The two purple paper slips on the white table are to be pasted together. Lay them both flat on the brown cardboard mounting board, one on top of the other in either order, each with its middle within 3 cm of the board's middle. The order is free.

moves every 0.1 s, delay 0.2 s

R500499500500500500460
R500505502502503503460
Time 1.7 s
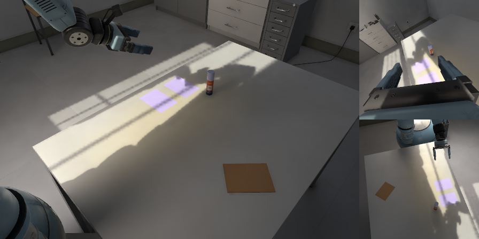C544 R468597456573544552550518415094e400483362

R501515506506509509460
R501522509509513513460
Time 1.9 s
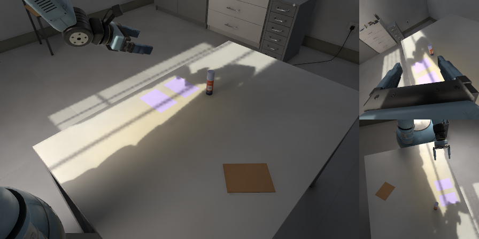C544 R468597456573544552549519415088e400483362

R502525509510516515465
R502525509511517515500
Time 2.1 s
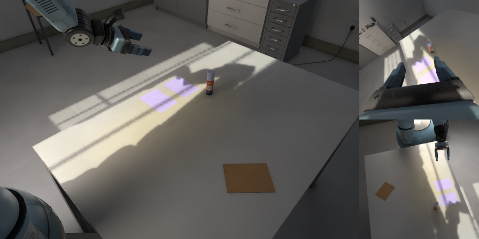C544 R469603458573548548538529412066e402486367

R503524508511517514500
R504522507511518513500
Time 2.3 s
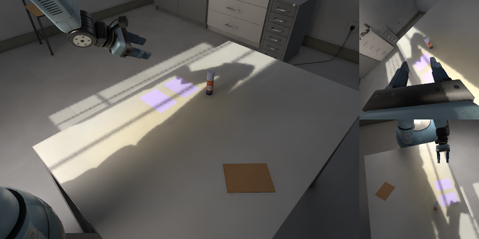C544 R469607459573552544526537411052e403487369

R504522506511519513500
R503523506510519513500
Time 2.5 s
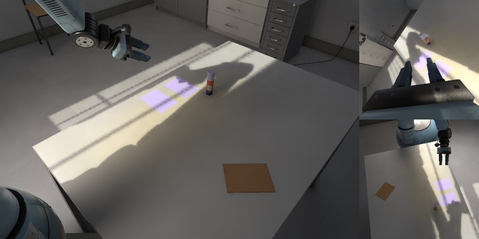C544 R470613461573557537507548413040e406491376

R503522505510519512500
R503522504511520511500
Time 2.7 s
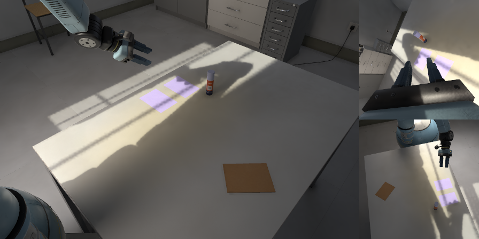C544 R471617462573560533494554416040e407492378

R503522503511520510500
R503523503510520510500e507515518
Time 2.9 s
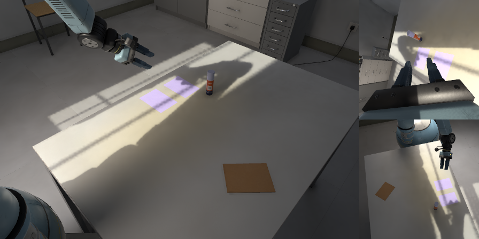C544 R472623463572565526474560424040e410497384

R503523503510521510500
R503523502510521509500
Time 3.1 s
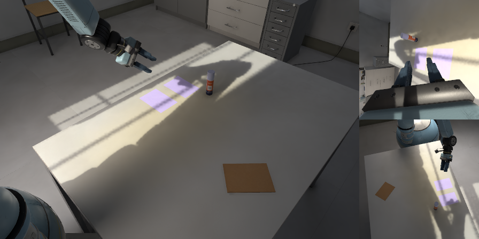C544 R472628464570568521459563434040e411500387

R503524502509522508500
R502524501509522507500
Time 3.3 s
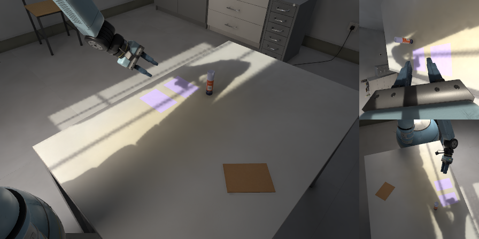C544 R473633465568571515445564446040e413503391

R501525501509522506500
R500526501509522505500
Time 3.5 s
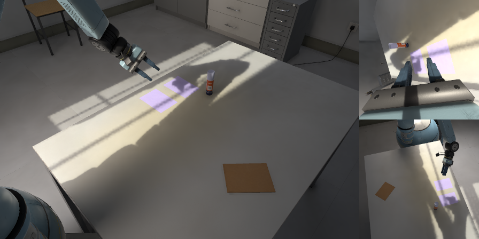C544 R474639465567574509434564460040e416507395

R500528501509523505500
R500528501508523505500
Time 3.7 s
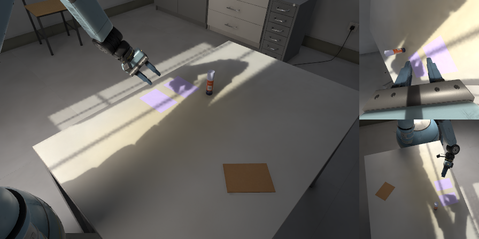C544 R474644465565576503426563476040e417511399

R499528501508522504500
R498524501506518502500
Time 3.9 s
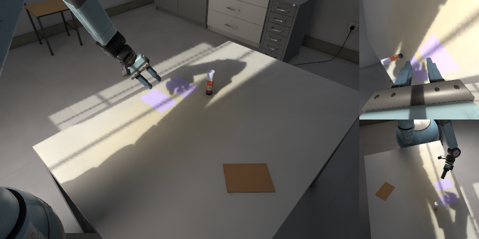C544 R474651465562579497421561493040e419516402

R498517500504513501500
R499510500502507501500
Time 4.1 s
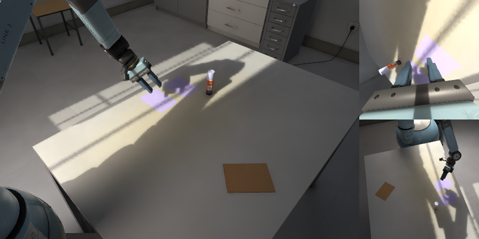C544 R474656466560580492420560507040e420520406

R500503501501503501500
hold
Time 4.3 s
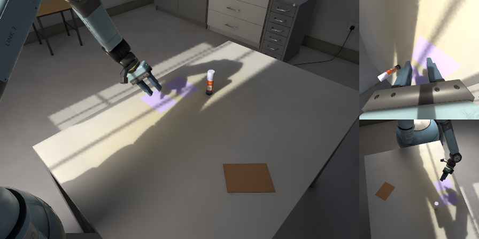C544 R473659466559580490421559513040e421522407

R499499500
hold
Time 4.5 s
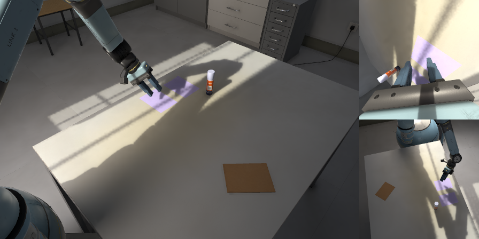C544 R473659466558581490420559514040e421523408

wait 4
R500498499
hold
R499498500
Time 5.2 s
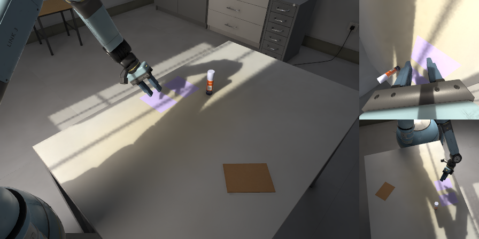C544 R473659466558581490420559513040e421522408

hold
hold
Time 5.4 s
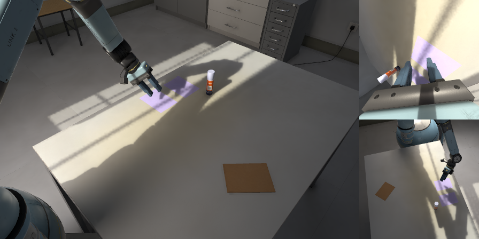C544 R473659466558581490420559513040e421522407

R501500500
R504508500
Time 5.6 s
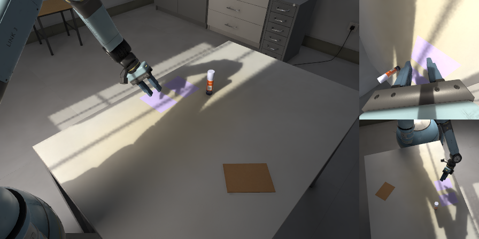C544 R473659466558581490420559513040e421522407

R507516500
R506520501
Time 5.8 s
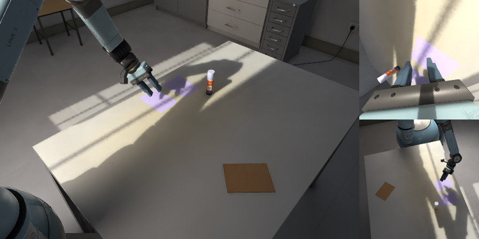C544 R474660466558581490420559513040e422523408

R504518501
R502513500
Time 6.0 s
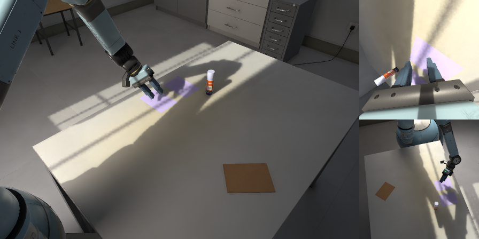C544 R475664466558581490420559513040e422525409

R500507500
R496503503
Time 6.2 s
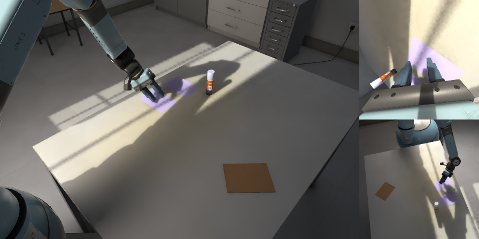C544 R476668466558581490420559513040e423528411

R493501506
R488501511
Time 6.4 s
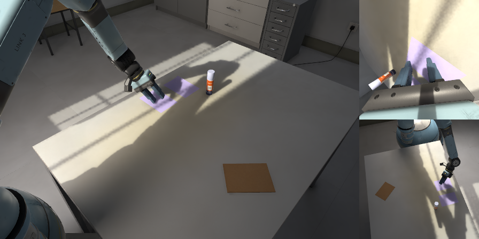C544 R476669466558581490420559513038e423529412

R483501516
R478501522
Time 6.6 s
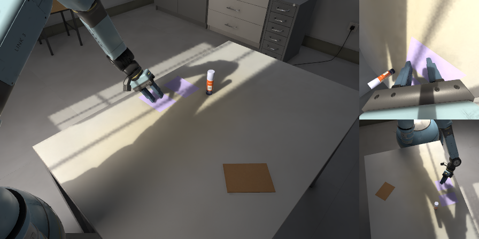C544 R474669468558581490420559513038e422530413

R475501525
R474501525
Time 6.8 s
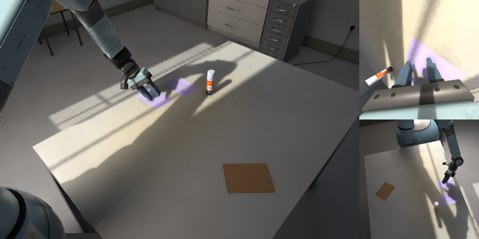C544 R469669473558581490420559513038e420531415

R477501521
R483501516
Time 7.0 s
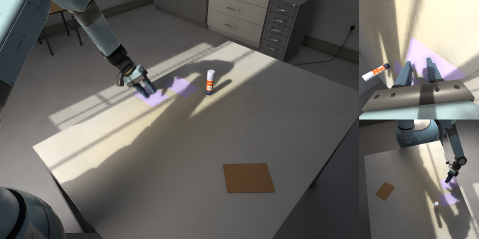C544 R464669478558581490420559513038e418533417

R488501512
R493501506
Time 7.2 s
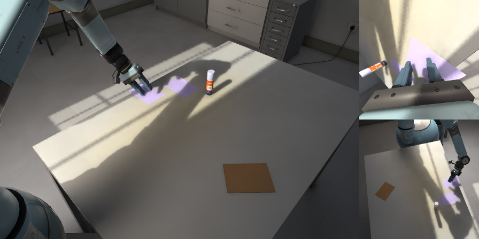C544 R460669482558581490420559513039e416535418

R496501503
hold
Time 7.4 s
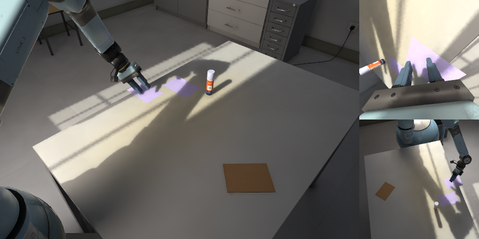C544 R459669483558581490420559513039e415535419

hold
hold
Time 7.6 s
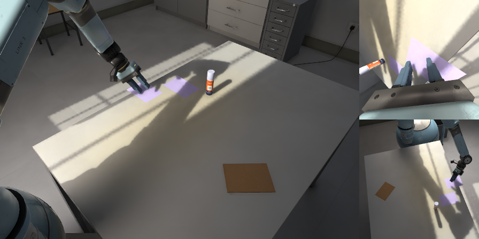C544 R459669483558581490420559513039e415536419

R499496500
R498492500500501499500
R491488505498503493500
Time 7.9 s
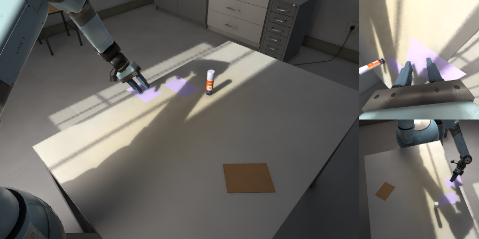C544 R458668483558581490420559513040e415535419

R482488510496506488500
R475491513494507484500
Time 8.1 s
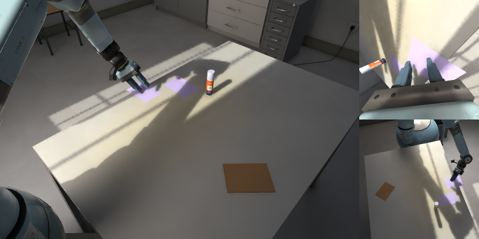C544 R458666484561578488423562514040e413535419

R477494513494507483500
R475497513494507483500
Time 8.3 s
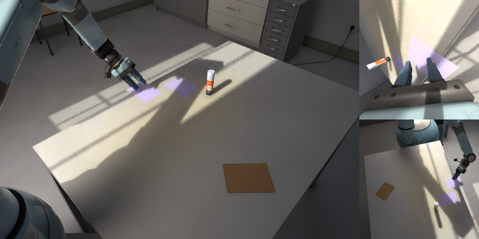C544 R453664487568571482431570515040e405540424

R477496513494507483500
R477498513494507483500
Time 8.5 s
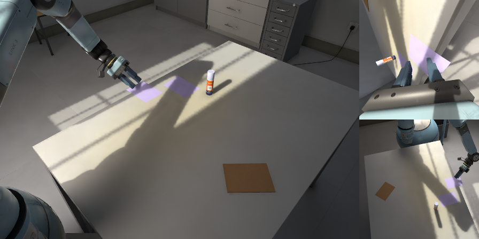C544 R449664489573564477438577515040e401543426

R478501512494507483500
R481508510494507483500
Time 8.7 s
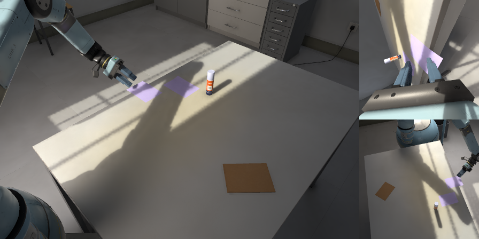C544 R443663492580551469451586515040e391555432

R486515507494507483500
R495520502494507482500
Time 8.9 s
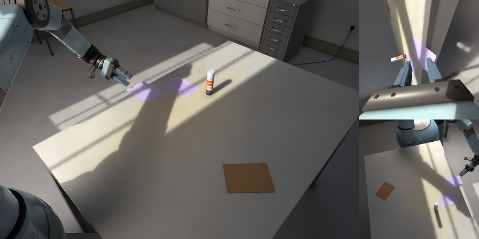C544 R439664494583542464460591513040e388560434

R501521498494507483500
R509514493495505488500
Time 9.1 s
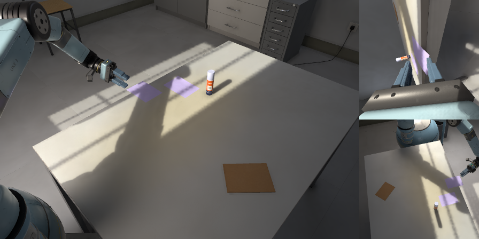C544 R437669495586527456475596511040e381578438

R514505491497503493500
R511499493
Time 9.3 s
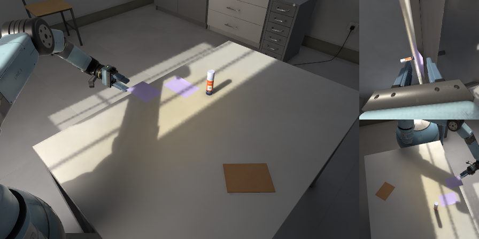C544 R438673494586517452485599508040e380589440

hold
R501499500500500499500
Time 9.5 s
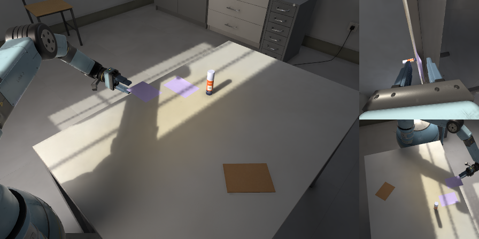C544 R441673492586514451487599507040e381589440

hold
R500499500500500500500
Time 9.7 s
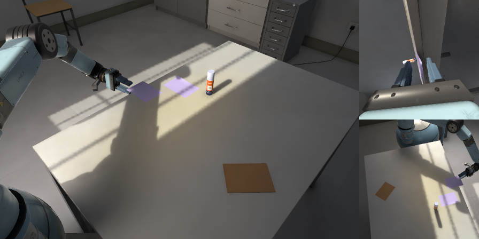C544 R441673492586514451488599507040e381590440

R499498500500500500460
hold
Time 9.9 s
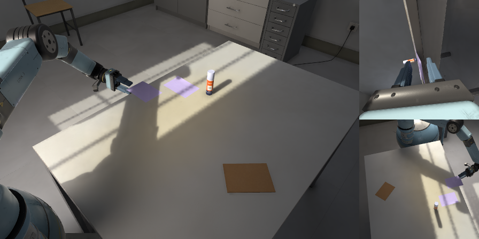C544 R441673492586514451488599507040e381590440

hold
hold
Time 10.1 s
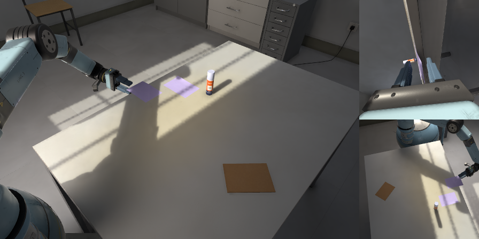C544 R441673492586514451488599507037e381590440

hold
hold
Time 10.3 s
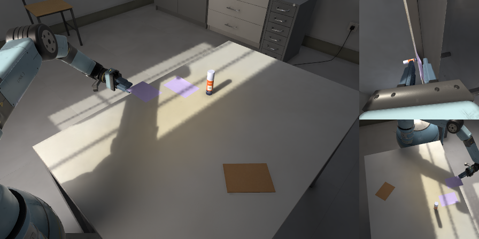C544 R441673492586513451488599507015e381590440

hold
hold
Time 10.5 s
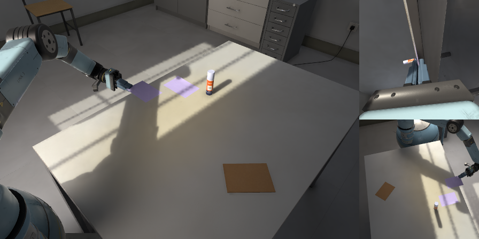C544 R441673492586513451488599507002e381590440

R500495500
R500487500
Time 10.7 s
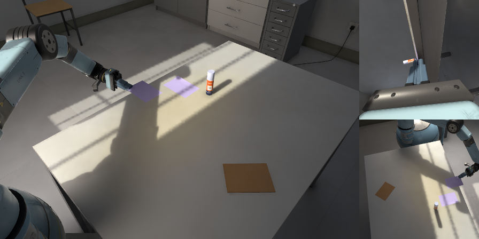C544 R441673492586514451488599507002e381590440

R501478500
R503471499
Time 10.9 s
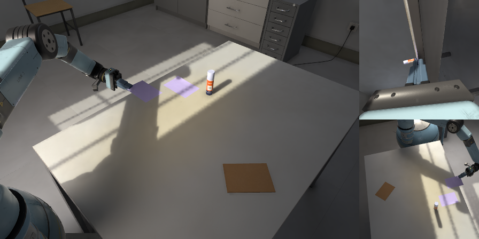C544 R441671492586513451488599507002e381588440

R507467498
R511462497e508466495
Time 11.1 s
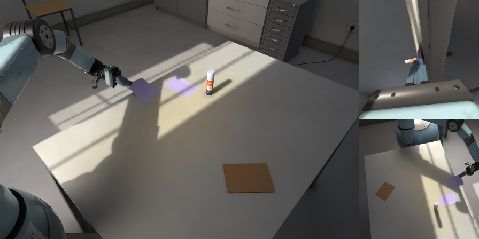C544 R442665492586514451488599507002e381583439

R514462496
R516466496
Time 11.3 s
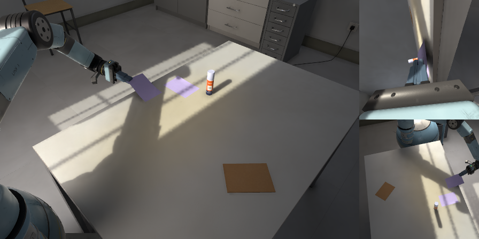C544 R444658492586514451488599507002e382576438

R513476497
R507488498
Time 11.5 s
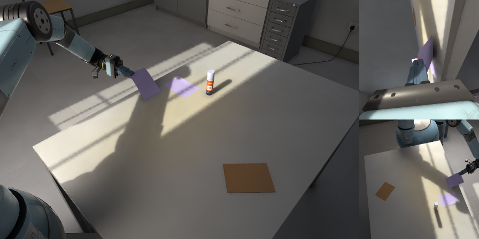C544 R447651491586514451488599507002e384570437

hold
hold
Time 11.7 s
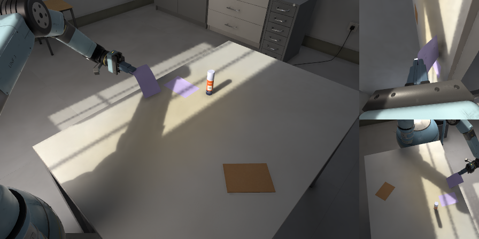C544 R449648490586514451488599507002e385567436

R500499500
hold
R501498498
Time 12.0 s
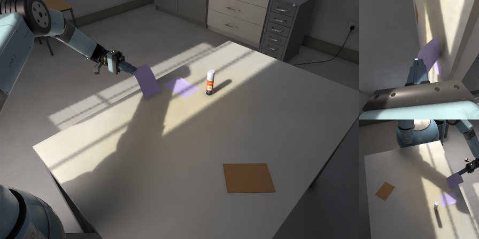C544 R449648490586514451488599507002e385567436

R508492490501499501500
R515485481501498503500
R522479472502498504500
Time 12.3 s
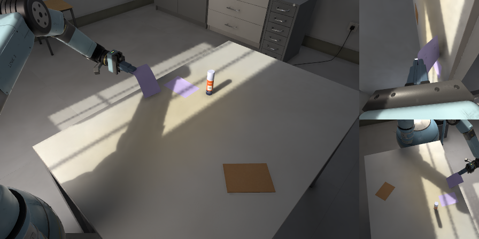C544 R449648490586514451488599507002e385565436

R526479466502497504500
R531479459503496505500
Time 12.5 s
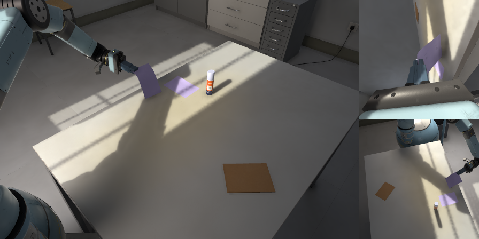C544 R452645486587515452487599507002e386561434

R534480454503496505500
R537482451503496506500
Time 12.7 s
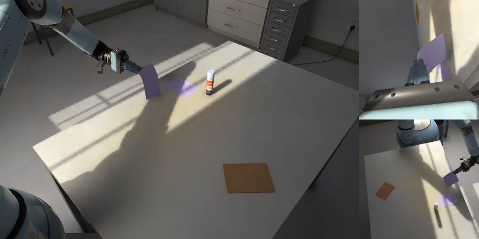C544 R458641479587518454484598508002e388551431

R538486450503495507500
R540490449503495507500
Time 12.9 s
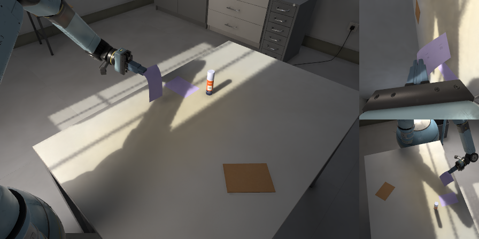C544 R467636467588523458479597510002e393535422

R539495448503495507500
R539498448503495507500
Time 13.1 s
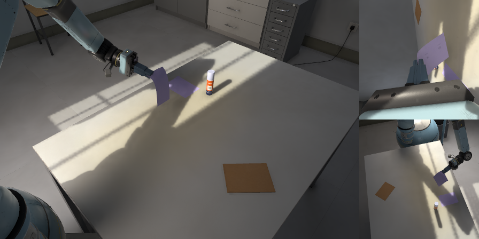C544 R475634457588529463474596512002e398526416

R539498448503495508500
R539499449502494508500
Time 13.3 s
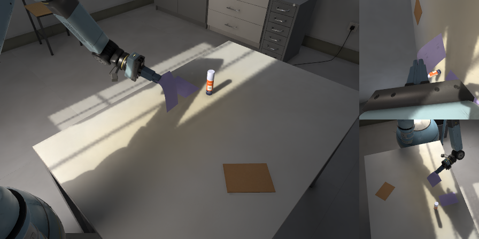C544 R484633446588534466469594512002e402519410

R540499448502494508500
R539499449502495507500
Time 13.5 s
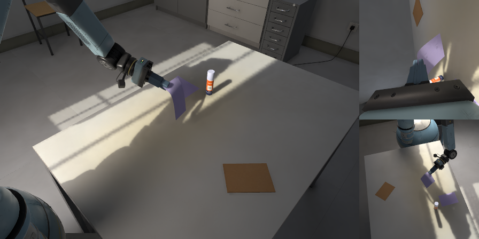C544 R492633435587539471463592513002e407514404

R540499448502495507500
R539499449502494507500
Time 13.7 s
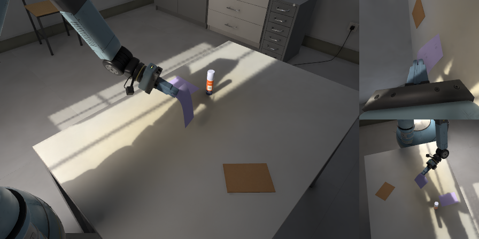C544 R500633424586544475457590512002e412509399

R540499448502495508500
R539499448502495508500
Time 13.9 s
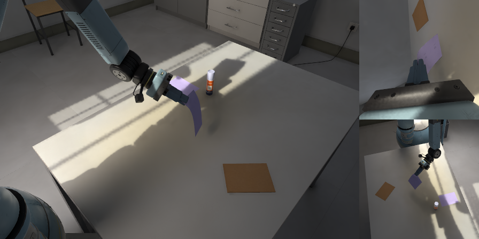C544 R507634416585548478454588512002e415508396

R540499448501495507500
R539499448501495506500
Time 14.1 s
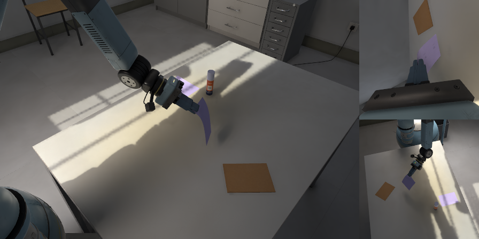C544 R517634402582554483447584511002e424503386

R539501448501495506500
R537507448501496506500e537499468
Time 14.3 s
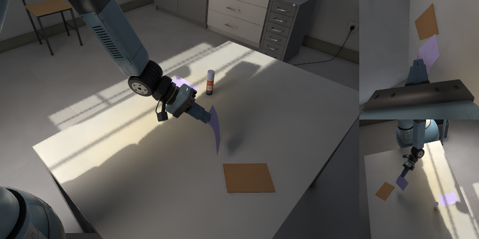C544 R523634394581557485444582510002e427502383

R533516452501497505500e541507472
R521533464e545518483
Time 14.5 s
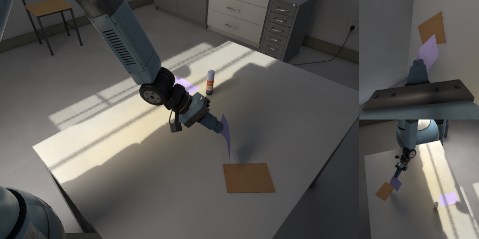C544 R532634383579561489440579509002e434501375

R508545476e546528494
R498549489500499500500e539532505
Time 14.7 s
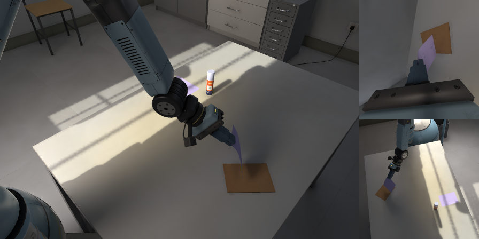C544 R540639371576564491436577508002e447504368

R494544495
R492536499
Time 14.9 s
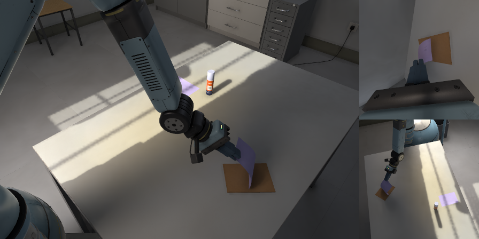C544 R541650367576564491436577508002e456510368

R494529499
R495520500
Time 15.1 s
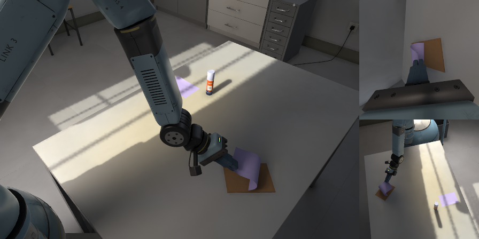C544 R540659366576564492436576507002e462516370

R497513500e507513507
R498506500
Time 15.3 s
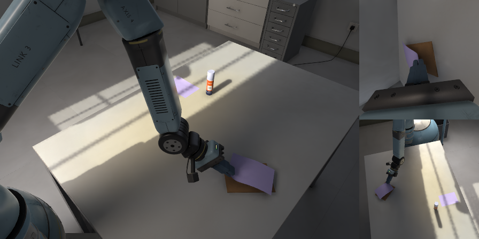C544 R539665366576564492436577507002e465520371

R499502500
hold
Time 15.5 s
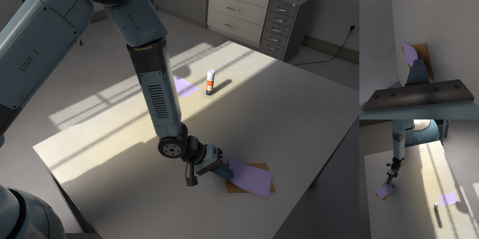C544 R538667366576564492436577507002e465522372

hold
R500495500500500500538
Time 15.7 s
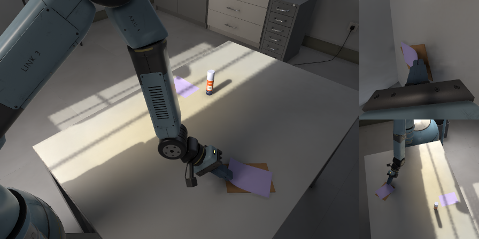C544 R538668366576564492436577507002e466522372

R501492500
R501491500
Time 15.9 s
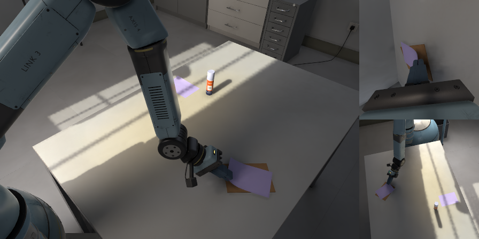C544 R538667366576564492436577507002e465522372

R502491500
R500492500
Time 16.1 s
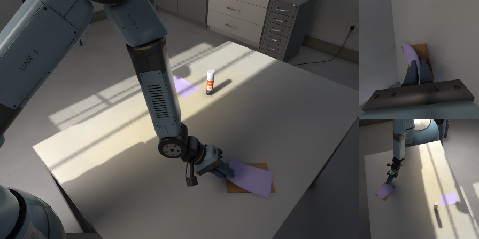C544 R538666366576564492436576507020e465520372

R497494500
R489496501
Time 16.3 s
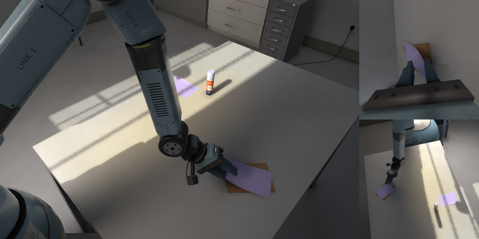C544 R539664366576564492436577507038e464519371

R480496502
R471494506e486493508
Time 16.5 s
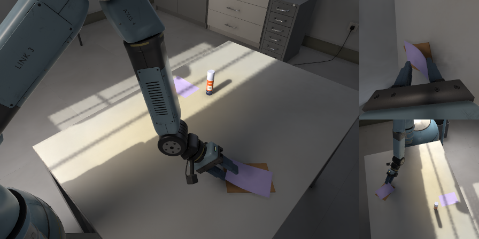C544 R537664366576565492436576507040e463518371

R466490511e479489512
R471480526500500501500
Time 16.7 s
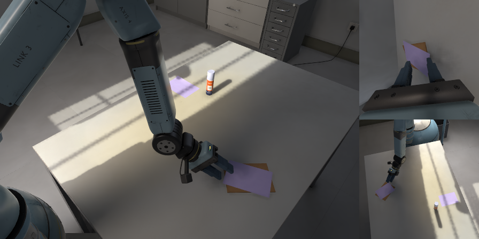C544 R533663366576564492436576507040e462518371

R480473540500501502500
R486475553500501502500e458485522
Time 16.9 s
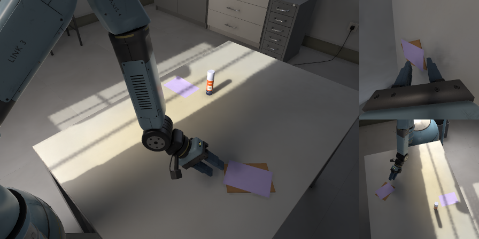C544 R526661369576565492436576507040e458515374

R488484559500501502500e461494528
R488492563500501503500e466502530
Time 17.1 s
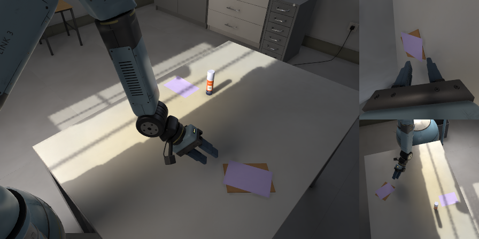C544 R522654382575566491435575508040e445509379

R487496563500501503500e471506529
R487498563500501503500e476509527
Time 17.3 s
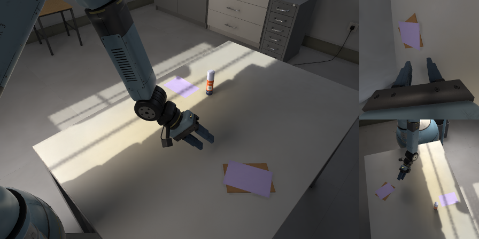C544 R520653395573567491433574508040e438509385

R487499563501501503500e482510523
R488499563501501503500
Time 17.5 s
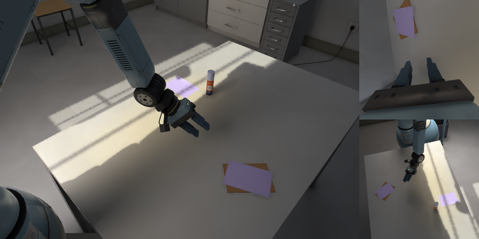C544 R517652408572569490432572509040e433511391

R488500562501501503500
R487501562501502503500
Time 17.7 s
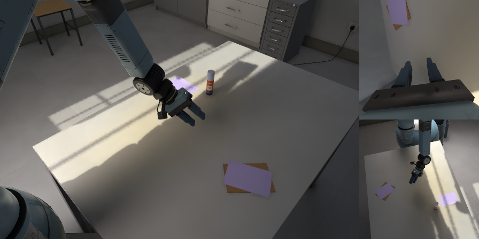C544 R514652422570571490430571510040e430513395

R487502562501502504500
R487504562500501504500
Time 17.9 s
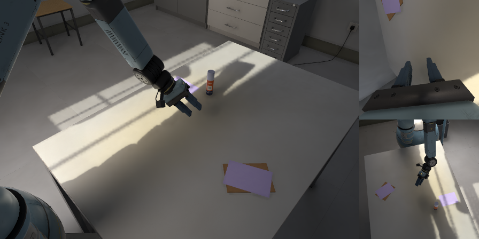C544 R512653431569572490429570511040e430515397

R488504562500501503500
R488506563501501503500
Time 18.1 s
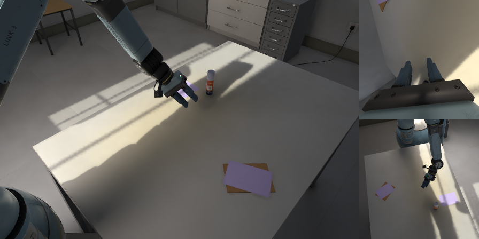C544 R509654448566574489427567512040e431520401

R488507561
R489509557501500502500
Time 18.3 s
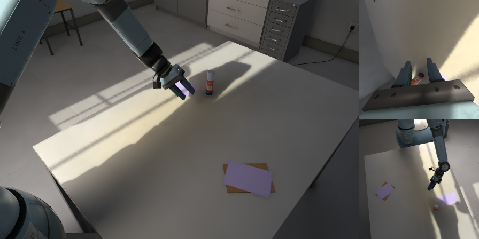C544 R507655461564576488425565513040e433526405

R489509552501500502500
R491508543
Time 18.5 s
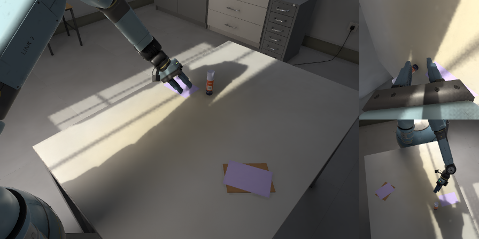C544 R504657473563577488424564513040e433533410

R492506535501500501500
R495504524
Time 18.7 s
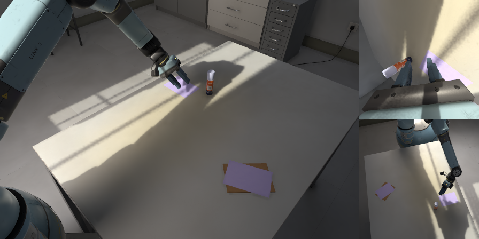C544 R502659483562578488424563514040e434539414

R498502515
R498501508
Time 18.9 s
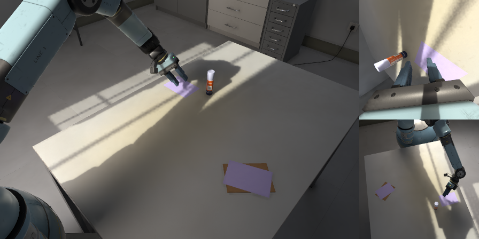C544 R501661488561578489423562514040e434543416

R499500504500500500500
hold
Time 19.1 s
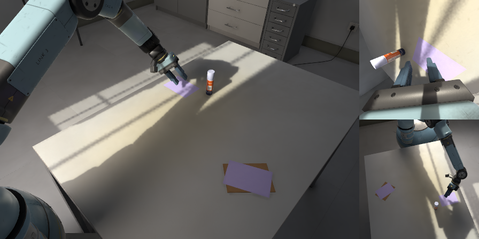C544 R501661490561578489423562514040e434545417

hold
hold
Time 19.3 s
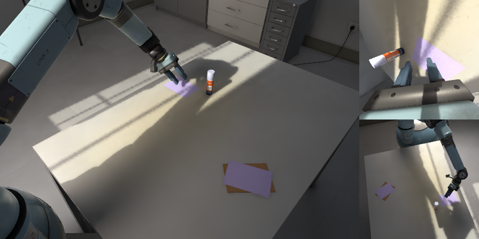C544 R501661491561578489423562514040e434545417

R501505500500499500500
R502511501
R502514501500499500500
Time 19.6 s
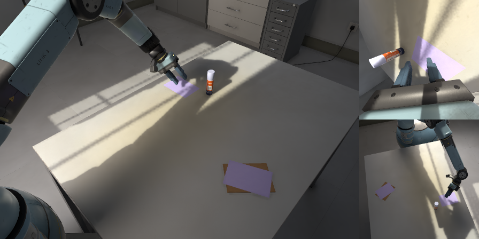C544 R501662491561578489423562514040e434545417

R501511500500499500500
R500508500
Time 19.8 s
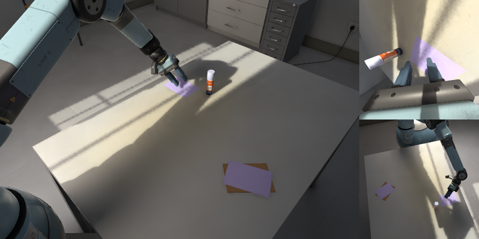C544 R502665491561578489423562513040e434548418

R499506500
R495503500
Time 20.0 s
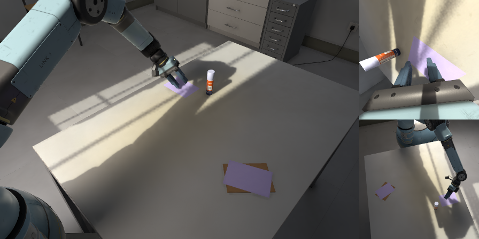C544 R502667491561578490423562513040e435548418

R490500499
R482500499
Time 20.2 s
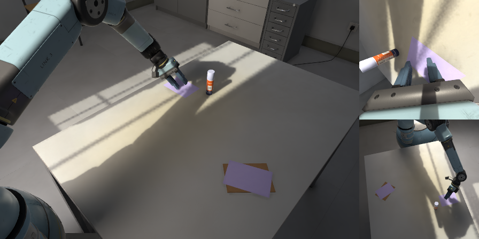C544 R501668491561578490423562513039e434549419

R475500500
R466500500
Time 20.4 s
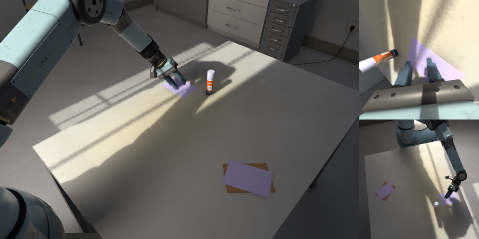C544 R498668491561578490423562513039e433548419

R461500500e482491503
R456500500e480492504
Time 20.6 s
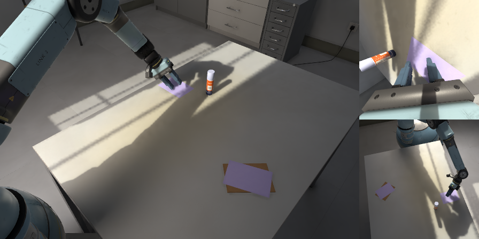C544 R492668491562578490423562513039e429547420

R457500499e479492504
R459500500500501500500e479494504
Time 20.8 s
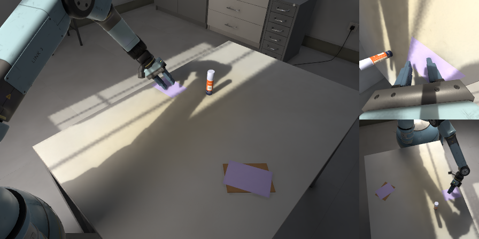C544 R483668491562578490423562513039e425545421

R466500500
R474500500
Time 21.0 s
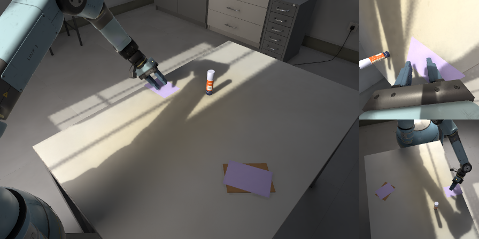C544 R475668491562578490423563513039e420543421

R482500499
R490500499
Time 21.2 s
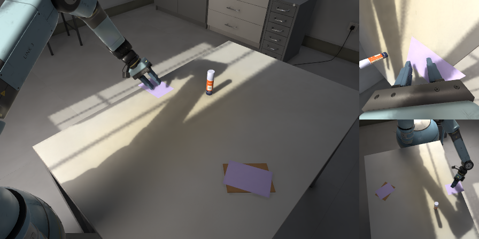C544 R469668491562578489423563514039e417542422

R495500500
hold
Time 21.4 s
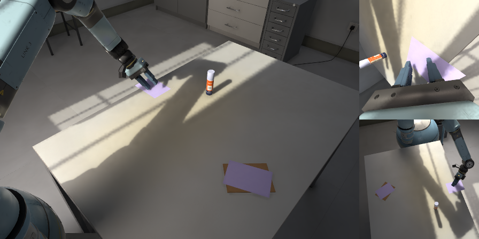C544 R467668491562578489423563514039e416542422

hold
hold
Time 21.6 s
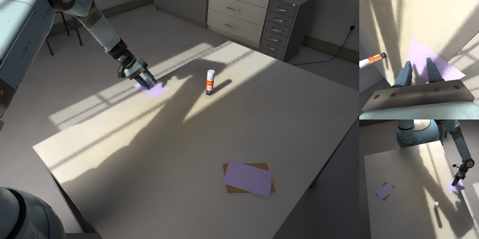C544 R466668491562578489423563514039e416542422

R499496500
R498492501499500499500
R491489505498503494500
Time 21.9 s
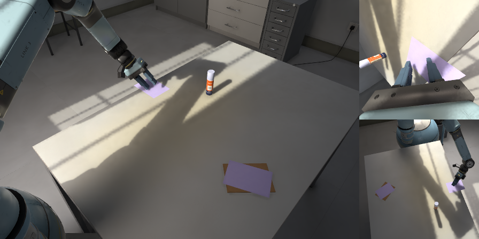C544 R466668491561578489423562514040e416541422

R482489510496505488500
R476491513495507485500
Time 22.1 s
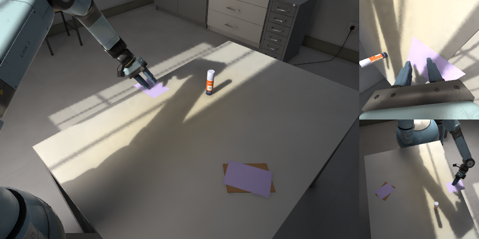C544 R465666492564576487425565514040e414542423

R476494513494507484500
R476496513494507484500
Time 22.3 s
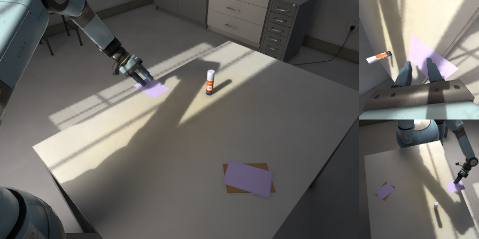C544 R460664494571568481433573515040e407546427

R477497512494507484500
R478499512494507484500
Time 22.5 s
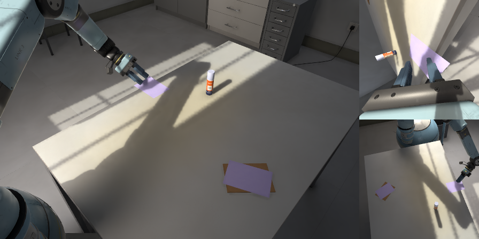C544 R455664497577559475443581514040e399553431

R479502512494507483500
R483508509495507483500
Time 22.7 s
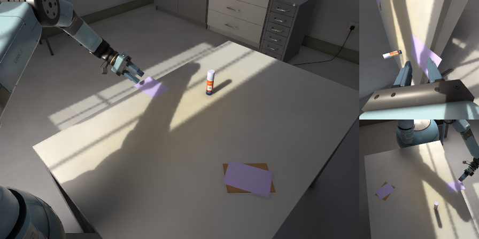C544 R452663499580552470450586514040e396557433

R488515506495507484500
R495520501494507484500
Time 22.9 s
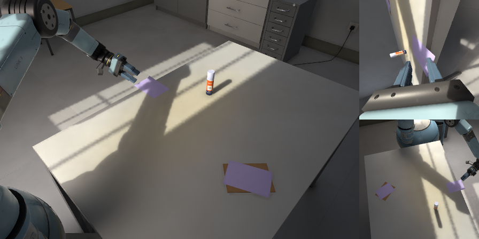C544 R447665502585538462464593512040e388573437

R502521498494507484500
R509513493496505488500
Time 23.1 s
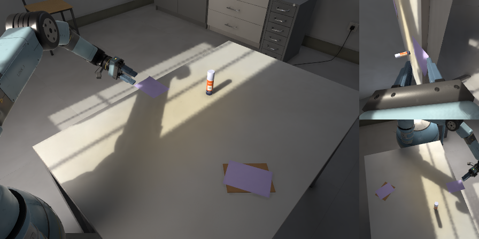C544 R445669502586526457475596510040e385587439

R514505491498503493500
R511499494499501497500
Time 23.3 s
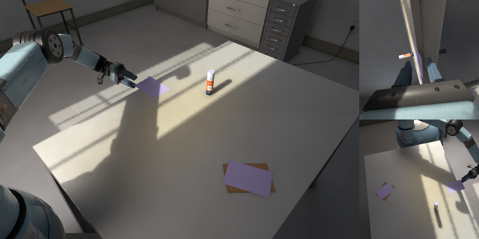C544 R447673501586517452485599508040e385597440

hold
hold
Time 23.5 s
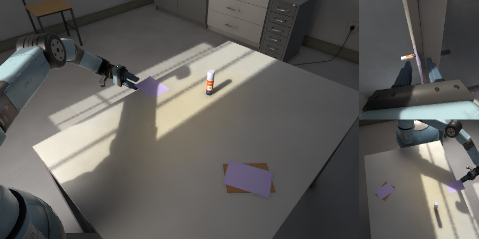C544 R449673500586514451488599507040e386598440

hold
R500498500500500500460
hold
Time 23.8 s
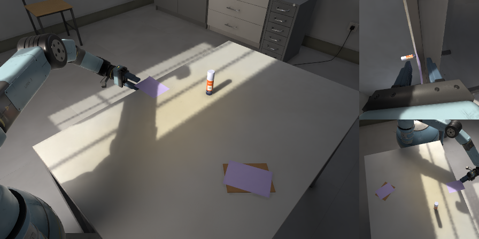C544 R449673500586514451488599507040e386598440

hold
hold
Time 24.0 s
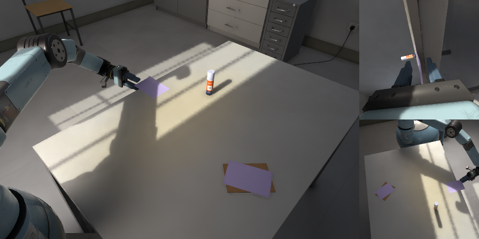C544 R450673500586514451488599507030e386598440

hold
hold
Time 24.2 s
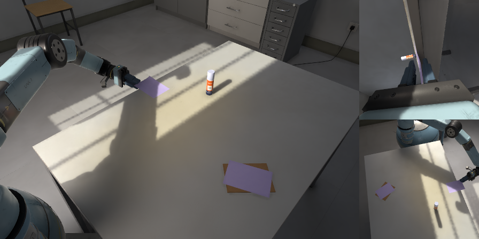C544 R450673500586514451488599507012e386598440

hold
hold
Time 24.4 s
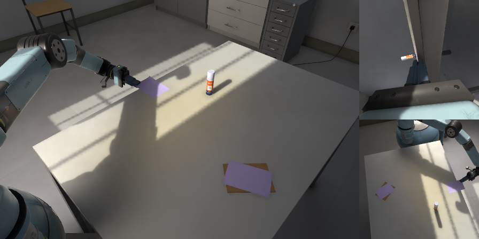C544 R450673500586514451488599507002e386598440

R500498500
R500491499
R500483499
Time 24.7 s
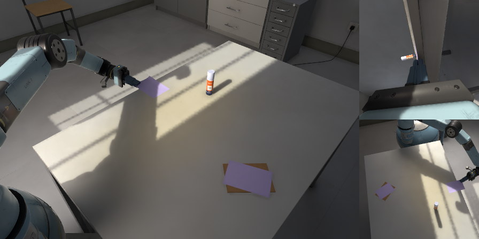C544 R450673500586514451488599507002e386598440

R501474500
R504470499
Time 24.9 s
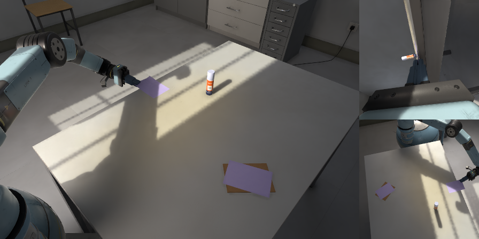C544 R450670499586514451488599507002e386595440

R509464498
R513462497
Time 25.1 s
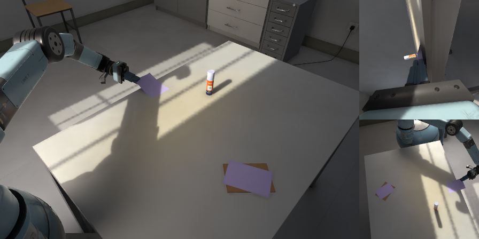C544 R450664499586514451488599507002e386589440

R516464496
R516470496
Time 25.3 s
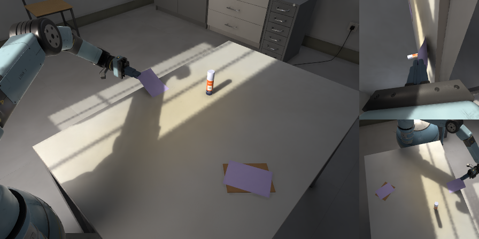C544 R453656499586514451488599507002e387582439

R510481497e508485497
hold
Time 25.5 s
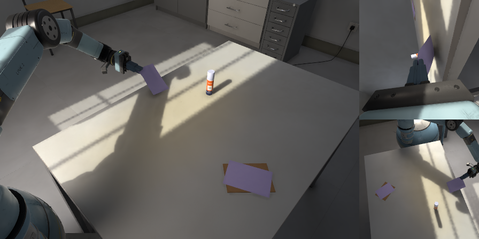C544 R457650498586514451488599507002e388576438

hold
hold
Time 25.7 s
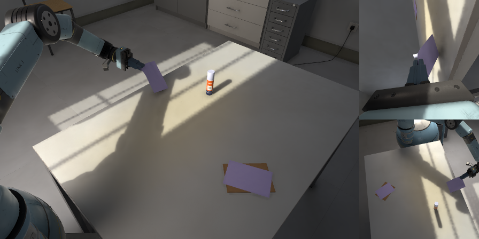C544 R457648498586514451488599507002e389575438

hold
hold
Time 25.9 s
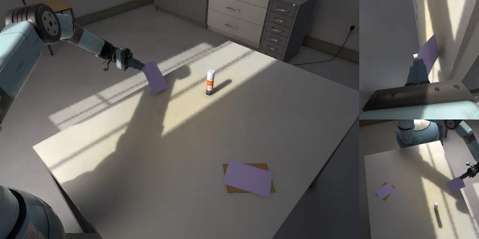C544 R457648498586514451488599507002e389575438

hold
R507492489501499501500
R515484478501498502500
R521478469502498503500
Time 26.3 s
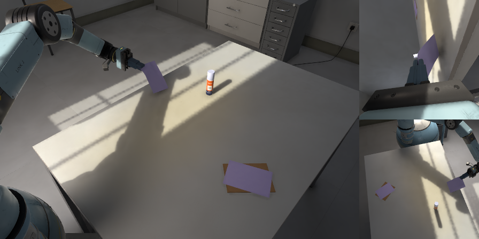C544 R457648498586514451488599507002e389575438

R523479465502497504500
R528478457503497505500
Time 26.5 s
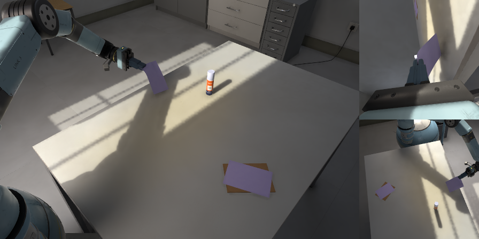C544 R462644492587516453486599508002e391562435

R531479452503496506500
R534482448503496506500
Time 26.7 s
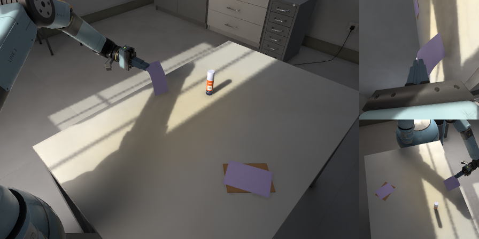C544 R467640484588519456483598509002e393550430

R534486447503495507500
R536491446503495507500
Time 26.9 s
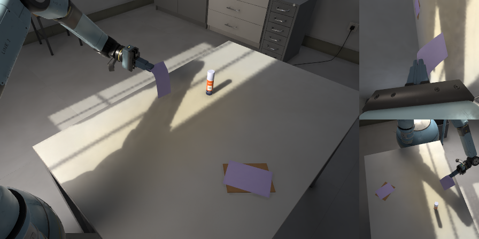C544 R474636473588524459479597510002e396539424

R536494445503495507500
R536497445502495507500
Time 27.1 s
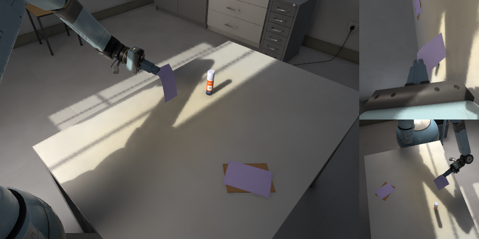C544 R481633462588529463474596511002e400529418

R536498445502495508500
R536500446503495508500
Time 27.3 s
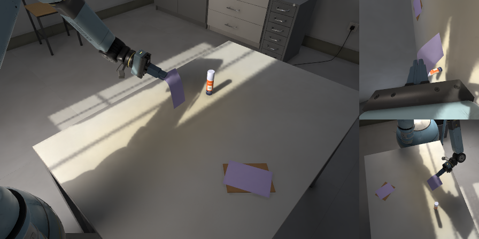C544 R489633450588534467469594512002e404522412

R536499445503495508500
R536499445502494507500
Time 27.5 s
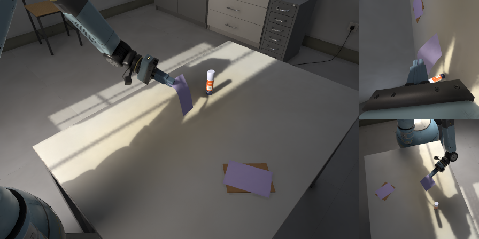C544 R497633439587539471463592512002e408516406

R536499445502494507500
R536499445502495507500
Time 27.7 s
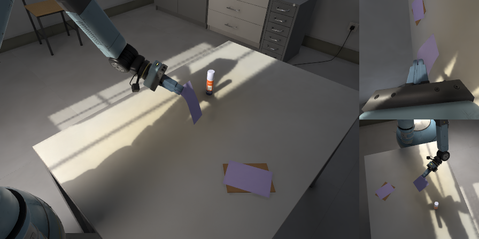C544 R504633427586544475457590513002e413511400

R536499445502495508500
R536499446501495507500
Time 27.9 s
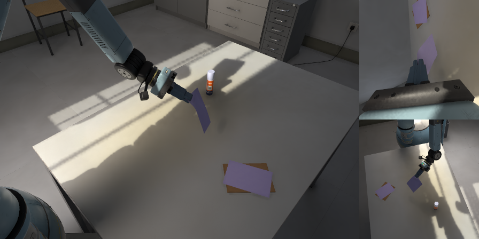C544 R512633416585549479453587512002e418507394

R536499446501495507500
R536499445501495507500
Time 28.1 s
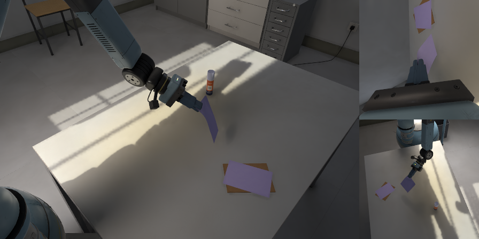C544 R519633404582554483447584511002e424504388

R536500445501495506500
R534507446501496505500
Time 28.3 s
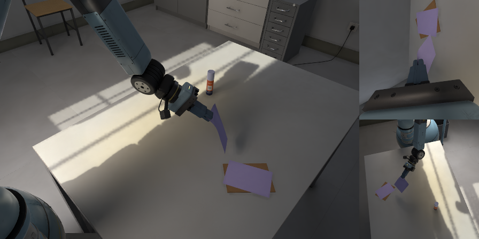C544 R527634393580558486443581510002e430502380

R530516449501497505500e541505469
R519532460e544516481
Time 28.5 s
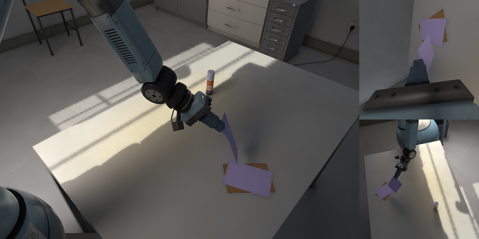C544 R533634384579561489440579508002e434501376

R507545474e545527494
R498549487e540532504
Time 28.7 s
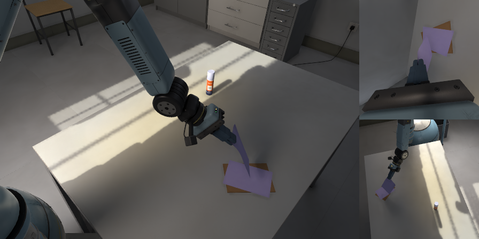C544 R541639371576564491436577508002e447504368

R494544495e532531509
R493537499e524528510
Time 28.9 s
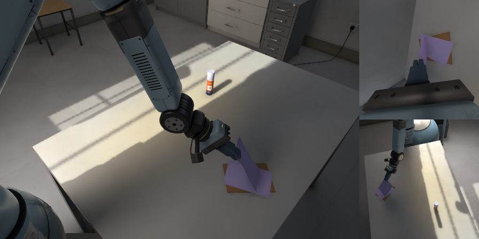C544 R541649366576564491436577508002e456510368

R493530500e519523509
R494521500e513517506
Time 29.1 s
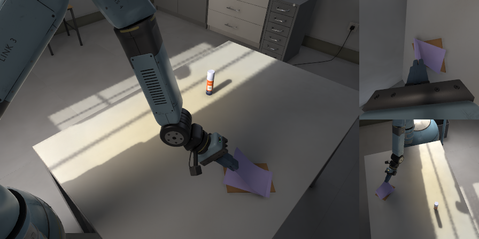C544 R540659366576564491436577508002e461516371

R497513500e509512504
R499506499e505506502
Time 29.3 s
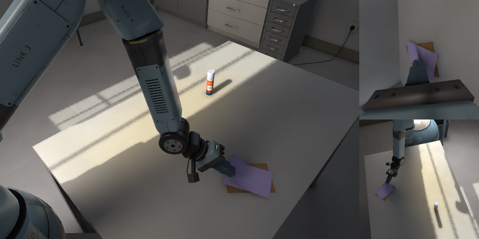C544 R539665366576564491436577507002e464520372

hold
hold
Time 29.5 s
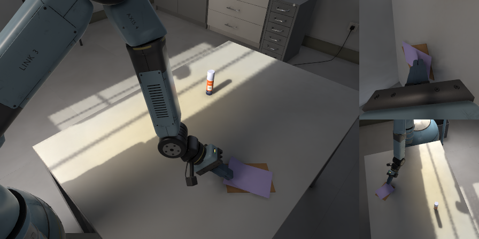C544 R538667366576564491436577508002e465522372

R499499500
hold
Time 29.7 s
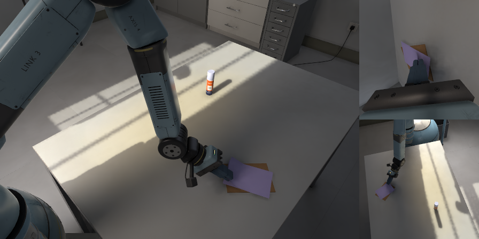C544 R538668366576564491436577508002e465522372

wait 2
R501495500500500500540
R501492500500500500540
R502490499500500500540
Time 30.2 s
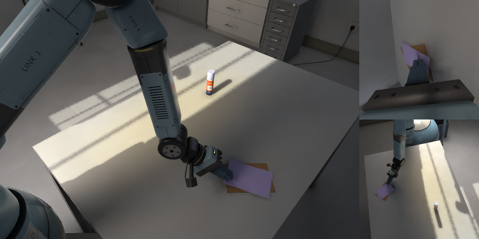C544 R538667366576564491436577507002e465522372

R501491499500500500540
R501491500500500500540
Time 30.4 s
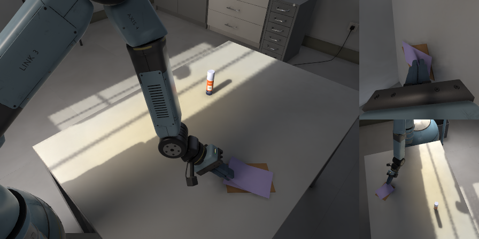C544 R539666366576564491436577507015e465520372

R498491501500500500540
R491491501500500500540
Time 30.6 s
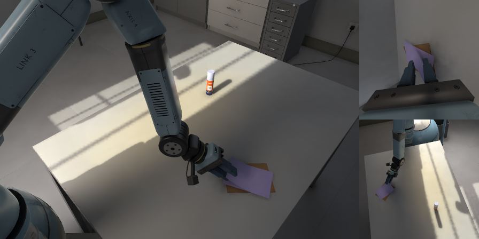C544 R539664366576564491436577507033e464519371

R481490501500500500540e488490503
R472485503500500500540e481485503
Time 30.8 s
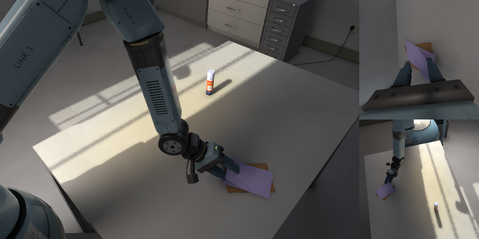C544 R538662366576564491436577507051e462517371

R467479504500500502534e474477499
R470467504501500505500e465465489
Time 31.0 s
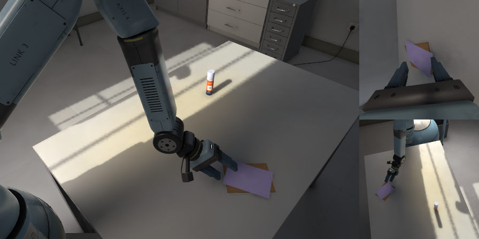C544 R532660366576564491436577507069e458514371

R476457503501500508500e456458481
R482454502501500509500e453459479
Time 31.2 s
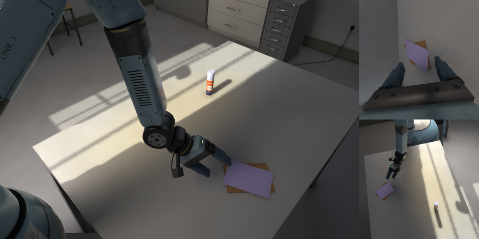C544 R526654367574567492434574508087e452508370

R487458501501500509500e455466483
R491466501501500507500
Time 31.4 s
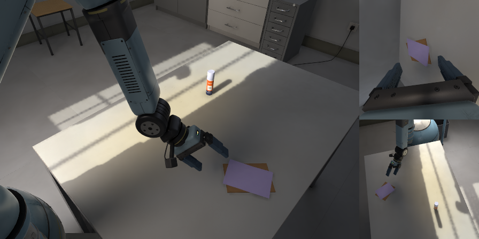C544 R522647367571570492430571508094e447503367

R493474502501500505500
R496485501
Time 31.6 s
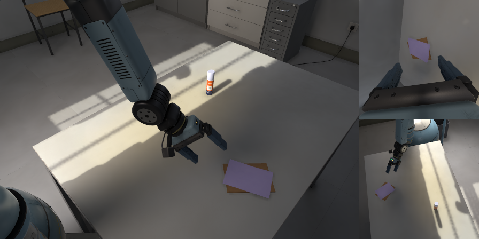C544 R520637368566575493425566509094e433493362

hold
hold
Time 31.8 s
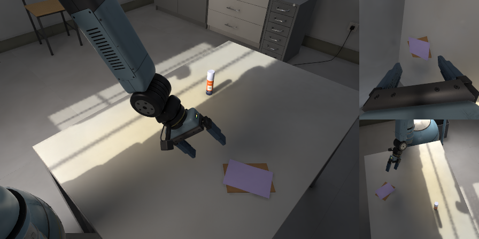C544 R519634368564577493424564509094e429491361

R500499500
hold
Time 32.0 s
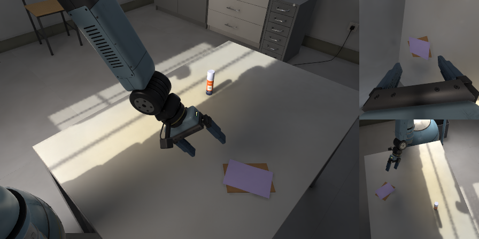C544 R519634368564577493424564509094e429491361

hold
hold
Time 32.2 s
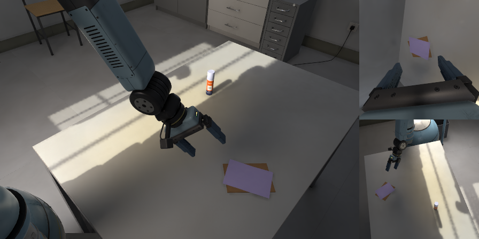C544 R519634368564577493424564509094e429491361

hold
hold
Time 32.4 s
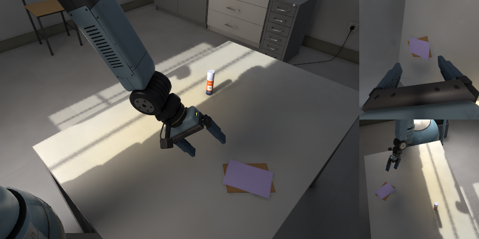C544 R519634368564577493424564509094e429491361

hold
hold
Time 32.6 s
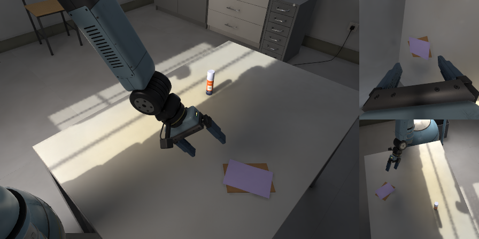C544 R519634368564577493424564509094e429491361

done
